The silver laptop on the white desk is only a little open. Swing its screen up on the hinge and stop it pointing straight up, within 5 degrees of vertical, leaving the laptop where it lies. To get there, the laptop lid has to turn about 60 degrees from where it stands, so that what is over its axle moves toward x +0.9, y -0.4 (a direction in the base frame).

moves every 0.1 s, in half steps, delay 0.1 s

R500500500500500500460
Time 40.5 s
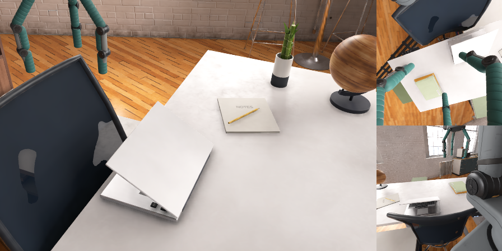C537 R450583403500600500495500600128e396528418

R498504504499498501460
R497512508497494503460
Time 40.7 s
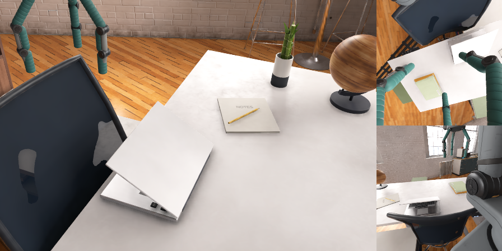C537 R450583403500600500495500600126e396528418

R494526520494488505460
R492542532490482509460
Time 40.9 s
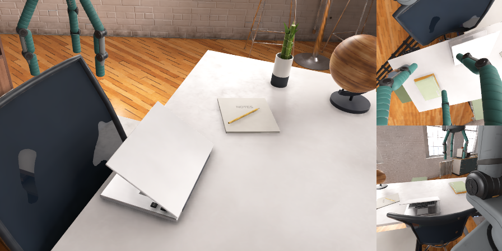C537 R449585404499600498492502600111e395528418

R490556539485478514460
R490564542484474515460
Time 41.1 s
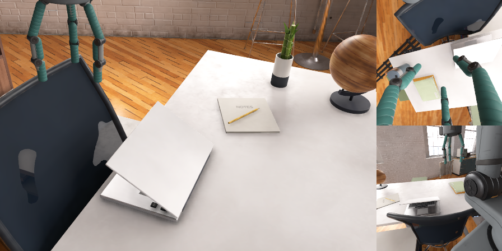C537 R448590408494600494484505599093e395528421

R488566541484472515460
R487568539485472516460
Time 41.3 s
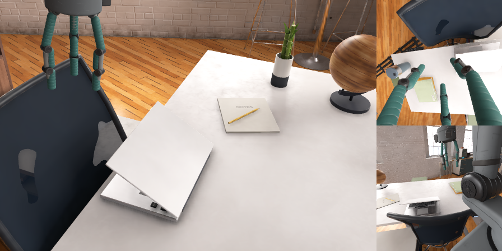C537 R447600414488598484470511595071e396528427

R489570538487472515460
R490570536485472514460
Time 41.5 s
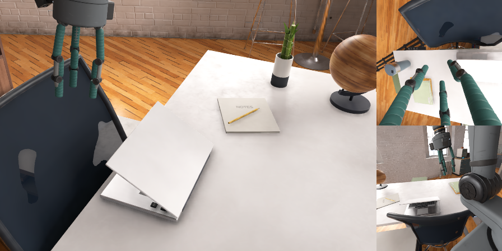C537 R446606417485597479462514592057e397528429

R489570535484472515460
R489570535484472515463
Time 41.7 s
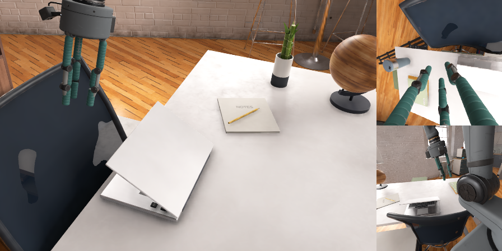C537 R444614421482594472452517586039e400529433

R491572535485472514500
R492572532487474515500
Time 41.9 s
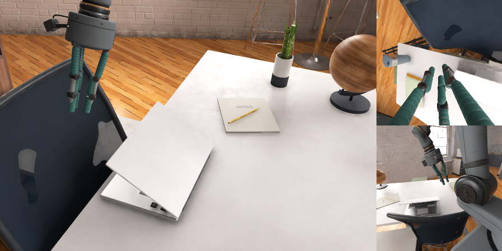C537 R443622425480591464441519579021e404530438

R492572529487472515500
R493572528485472514500
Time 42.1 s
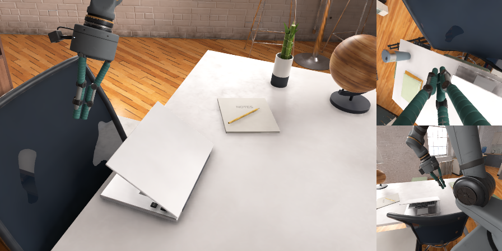C537 R442630428478587456433519571004e410533444

R493572528485472514500
R493574528487472515500
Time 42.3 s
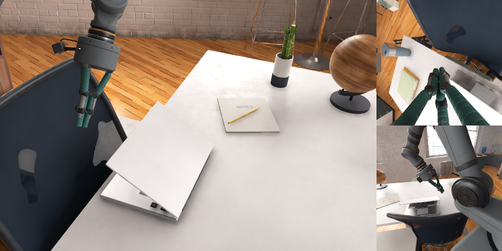C537 R442638432478583449424519562003e415536451

R495574527487472515500
R495574524485472514500
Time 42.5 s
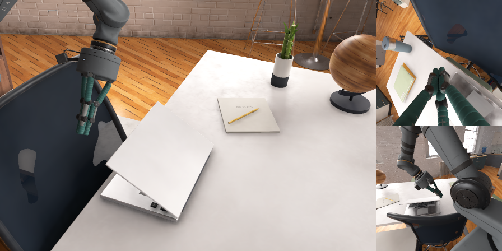C537 R441647435479578442417517553003e421542459

R496570520487474512500
R498562515490478512500
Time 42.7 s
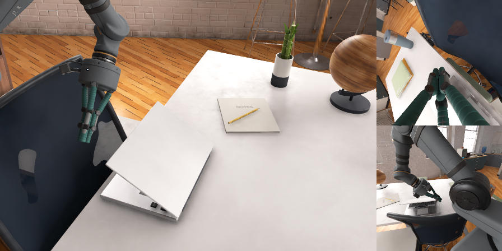C537 R440655437481573435411515543003e426549467

R500546508494484508500
R501528501497488506500
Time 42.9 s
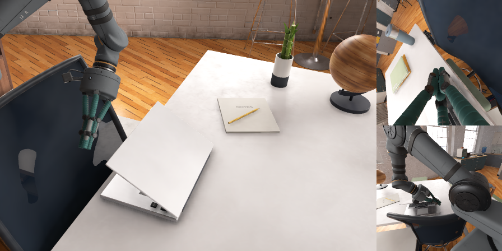C537 R440661439483570430407512535003e429556474

R500514500
hold
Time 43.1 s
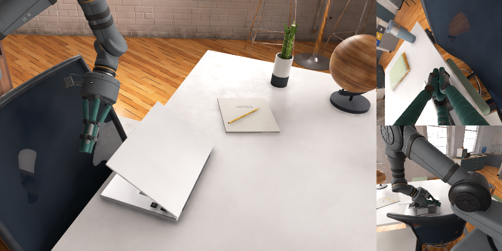C537 R440664438484568429406511531003e430559477

hold
hold
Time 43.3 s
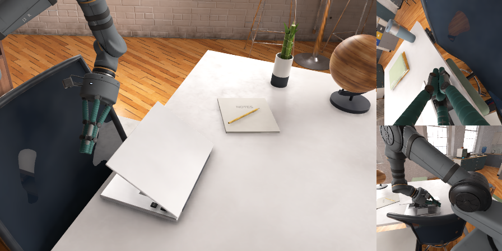C537 R440664439485569429406511531003e430560477

R500500497
R505504490499500499500
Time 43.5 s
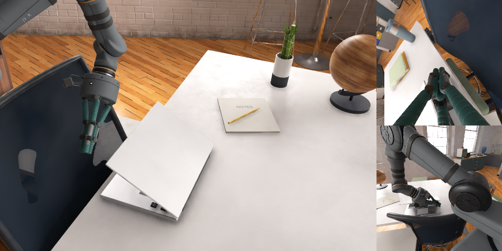C537 R440664439485569429406511531003e430560477

R511510482497498500500
R521524473493494501500
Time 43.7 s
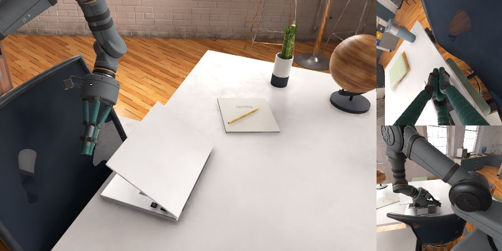C537 R441665437485568428406512531003e431561477

R528536469487490501500
R529546481481486503500
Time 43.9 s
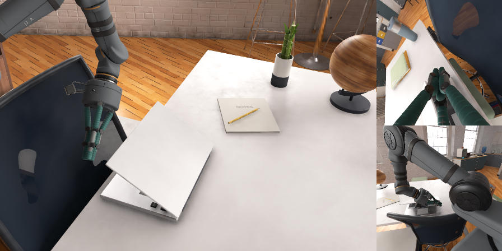C537 R443668434486566426405512528003e433563477

R525550501477482505500
R523552517474480507500
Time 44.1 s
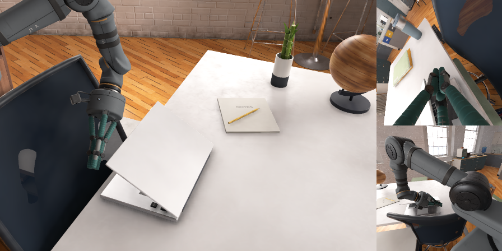C537 R446673432489560421403512522003e436571479

R527550527476478509500
R537550534477478510500
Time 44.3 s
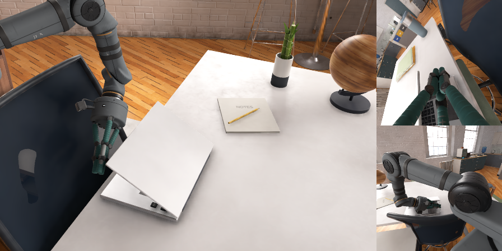C537 R449679434493551414401510514003e437583485

R547548536478476509500
R561544531483474508500
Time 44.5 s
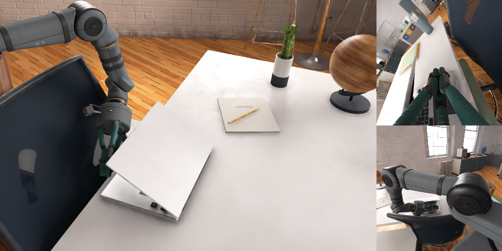C537 R453684438498543410400507505003e436595490

R572538528486472505500
R574528519489472502500
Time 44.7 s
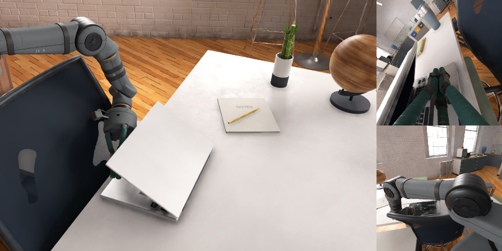C537 R462690442508536407400503493003e433612493

R569518510493474501500
R558512504497478500500
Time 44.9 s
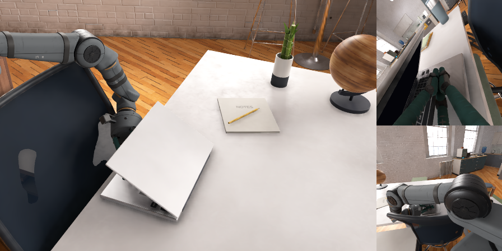C537 R468692443514533407401502486003e432616493

R545508502499482499500
R531504501499488499500
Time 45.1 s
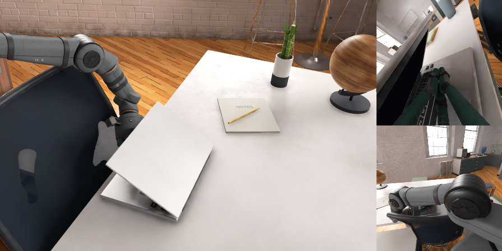C537 R474693443521532408402502478003e432620492

R518502502
R508500500500496500500
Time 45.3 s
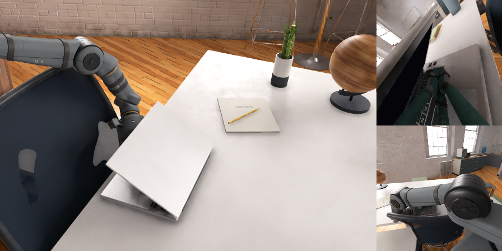C537 R477693443524531408403502475003e432621491

hold
hold
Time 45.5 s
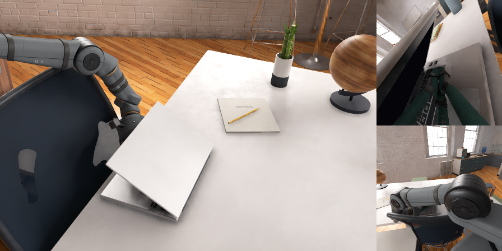C537 R477693443525531408403502474003e432621491

R501500501
hold
hold
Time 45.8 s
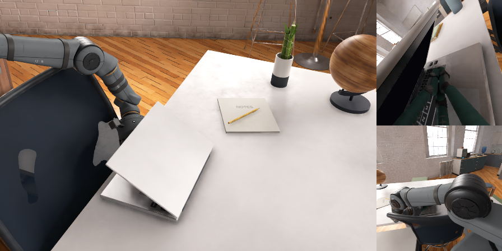C537 R477693443525532409403502474003e432621491

R500502500
R500512500
R499520501501502499500
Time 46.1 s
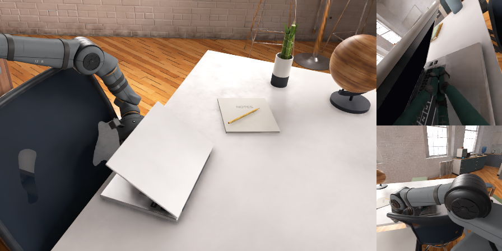C537 R477694443525532409403502474003e432622491

R499520501
R500520500
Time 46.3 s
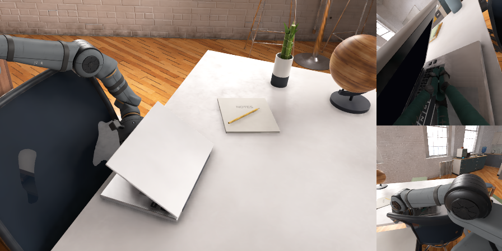C537 R477694443525531408403503475003e431623491

hold
R499518499504500507500
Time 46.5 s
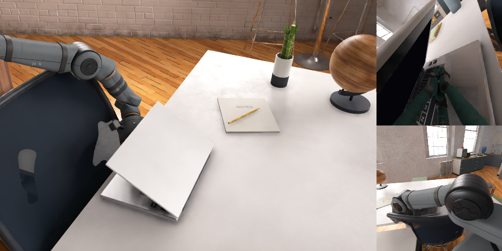C537 R477695443525531408403504475004e431625491

R500518497508500509500
R500520497512502510500
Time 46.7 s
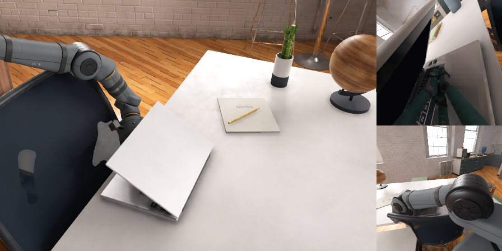C537 R477695443525531408403504475004e431624491

R500518497518502513500
R500518494522500515500
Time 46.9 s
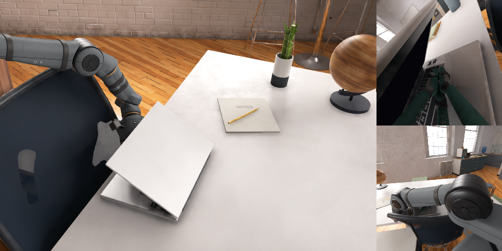C537 R478695443524535409403503475004e433621490

R500520494526500517500
R502520493535500520500
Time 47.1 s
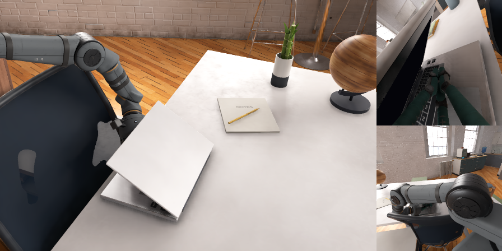C537 R478694443524539411403501475004e434616490

R500522492542498522500
R502524490546498523500
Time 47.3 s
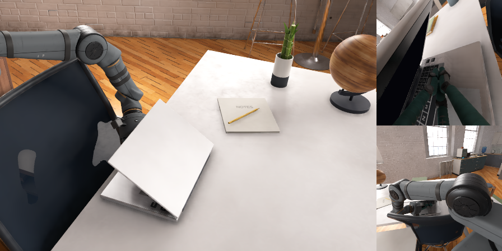C537 R478694443523546414404498473004e436610489

R502528490548498526500
R500528489548498526500
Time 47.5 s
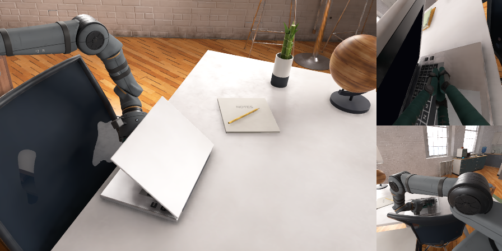C537 R478694442523556420405497470004e439601486

R500530489548498526500
R500530489547500527500
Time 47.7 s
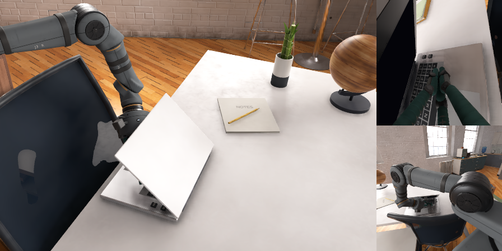C537 R478694442521569431406495466004e442589479

R500530489547500530500
R500530489547500530500
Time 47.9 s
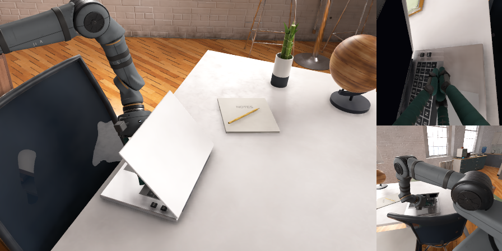C537 R479694441519576437407494464004e443586476

R499530490543502529500
R499528490541502527500
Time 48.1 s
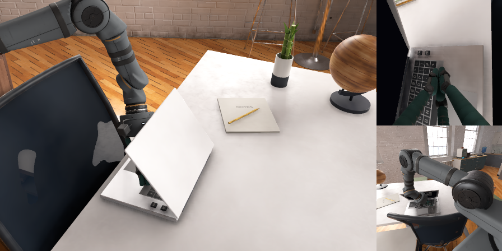C537 R479695441515584448408492461004e445580469

R499528490539502527500
R498528489534504525500
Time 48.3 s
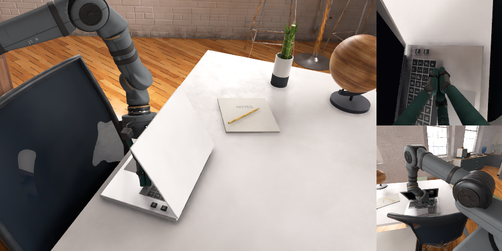C537 R479695440510590458409491459004e446577463

R498528489532504525500
R498526489530504524500
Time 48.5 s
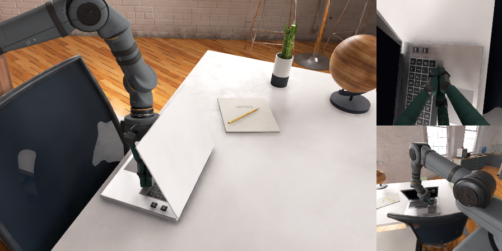C537 R480695440506594466410490457004e447575457

R496526490529504522500
R496524490527504524500
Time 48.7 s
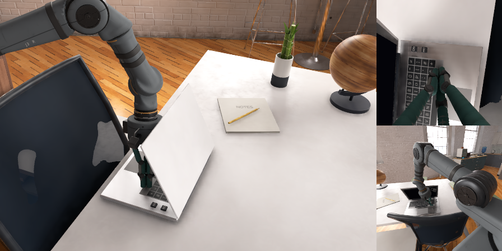C537 R480695440501597474411489455004e448575452

R498524489527504524500
R496524487529502525500
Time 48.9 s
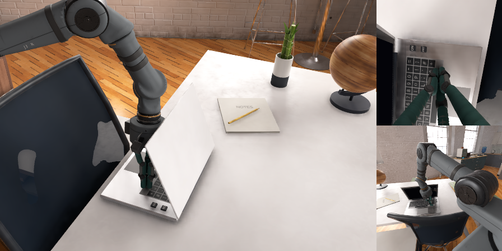C537 R480695440496598481412488454004e449575448

R496522487531502528500
R496520487531502531500
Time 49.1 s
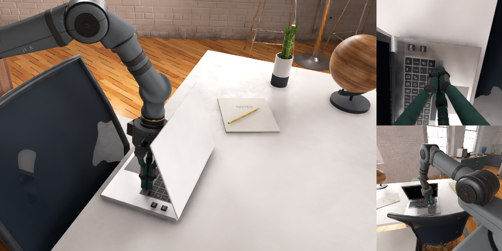C537 R480696439492599488413487452004e451577443

R498520489530502530500
R495520488527502529500
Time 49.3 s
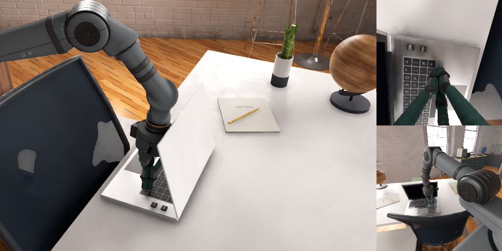C537 R481696439485599496415485450003e452580438

R495522488523502528500
R495522488520502525500
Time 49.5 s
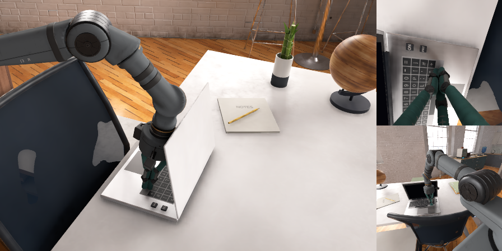C537 R481695439479598503417484447003e453584435

R493522490517502522500
R495522491515502519500
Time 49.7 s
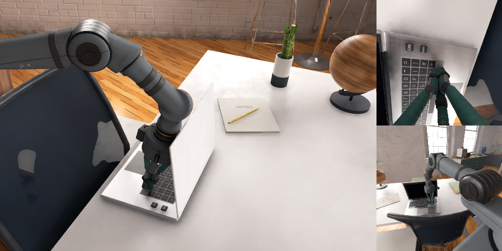C537 R481695438475597507418483446003e454588432

R495520491512502519500
R492522491
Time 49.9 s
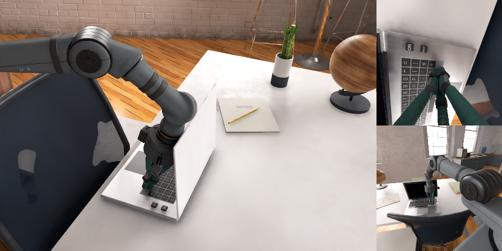C537 R481695438471595511419481445003e455594430

hold
hold
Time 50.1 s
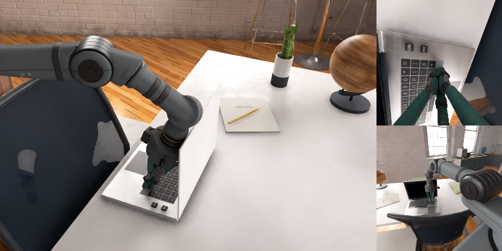C537 R481695438468594512419480445003e455595430

R492524491503502506500
R492518491501502504511
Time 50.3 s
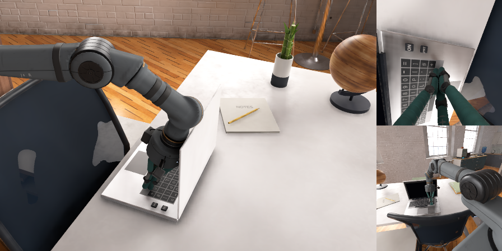C537 R481695438468594513419480445003e455595429

R490508493500502500500
R486486494496500496527
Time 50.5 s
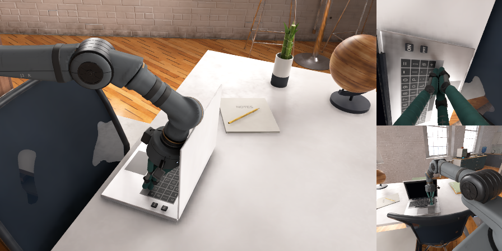C537 R481695438468594514419481445003e455595429

R479456498493500490500
R479430506494500484540
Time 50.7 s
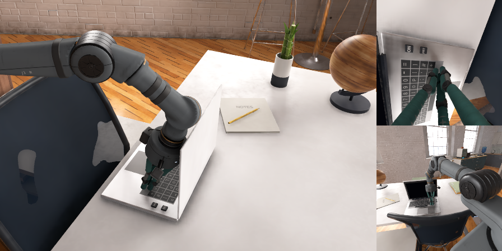C537 R480693437471595512418482445019e453582429

R474420510495500483540
R474420510495500486540
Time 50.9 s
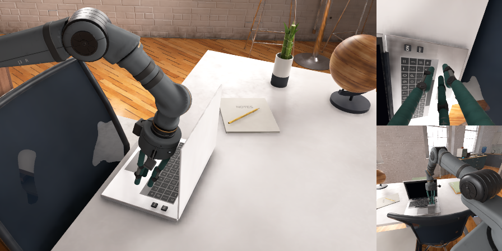C537 R478686438476597510417486446032e451576430

R473422509493500487540
R470424509493500487540
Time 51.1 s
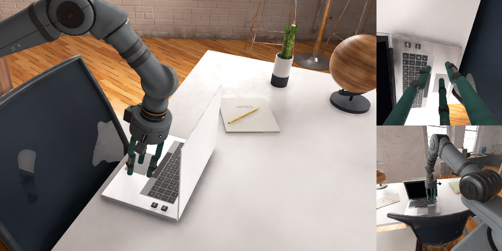C537 R475677439483598508416490446051e446563432

R470426509495500488540
R474434507496500490540
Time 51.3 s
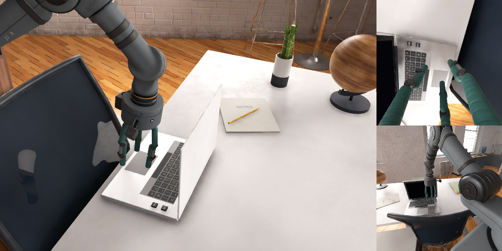C537 R472666440491599505416495446073e435549434

R481446506496500490540
R487462504497500494540
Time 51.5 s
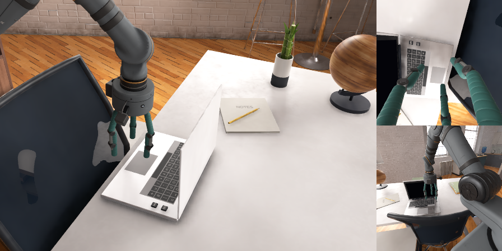C537 R469661441494600504416498447086e431546434

R490476504497500497533
R494488503
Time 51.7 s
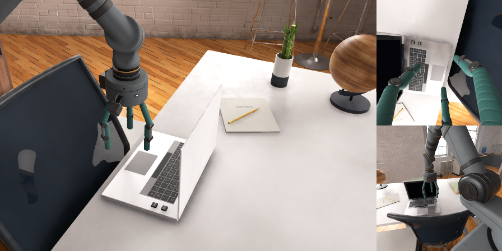C537 R468656442498600503415500447104e427542435

hold
hold
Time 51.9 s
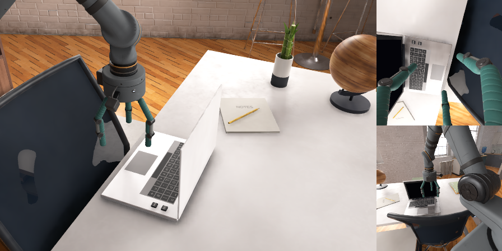C537 R467654442499600502415500447122e425541435

hold
hold
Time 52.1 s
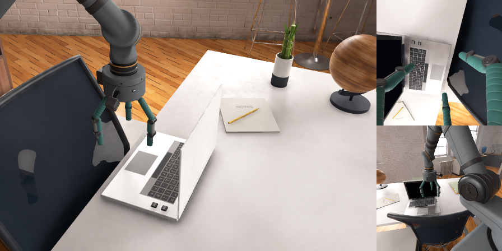C537 R467654442498600502415500447128e425541435

hold
hold
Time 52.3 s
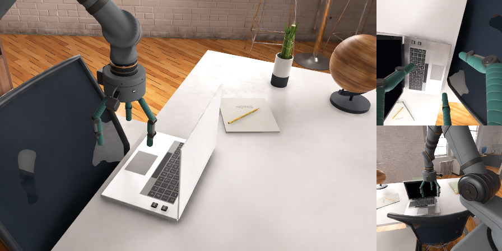C537 R467654442498600502415500447128e425541435

hold
hold
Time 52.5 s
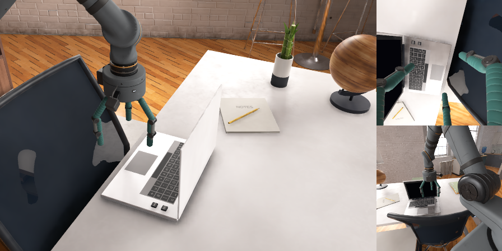C537 R467654442498600502415500447128e425541435

hold
hold
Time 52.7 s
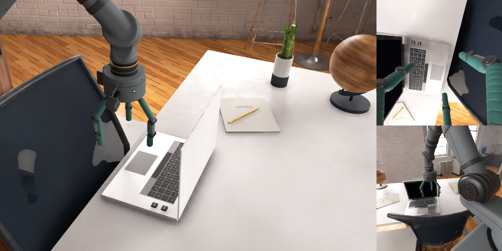C537 R467654442498600502415500447128e425541435

hold
hold
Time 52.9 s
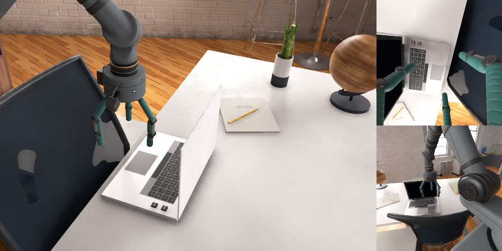C537 R467654442498600502415500447128e425541435

done
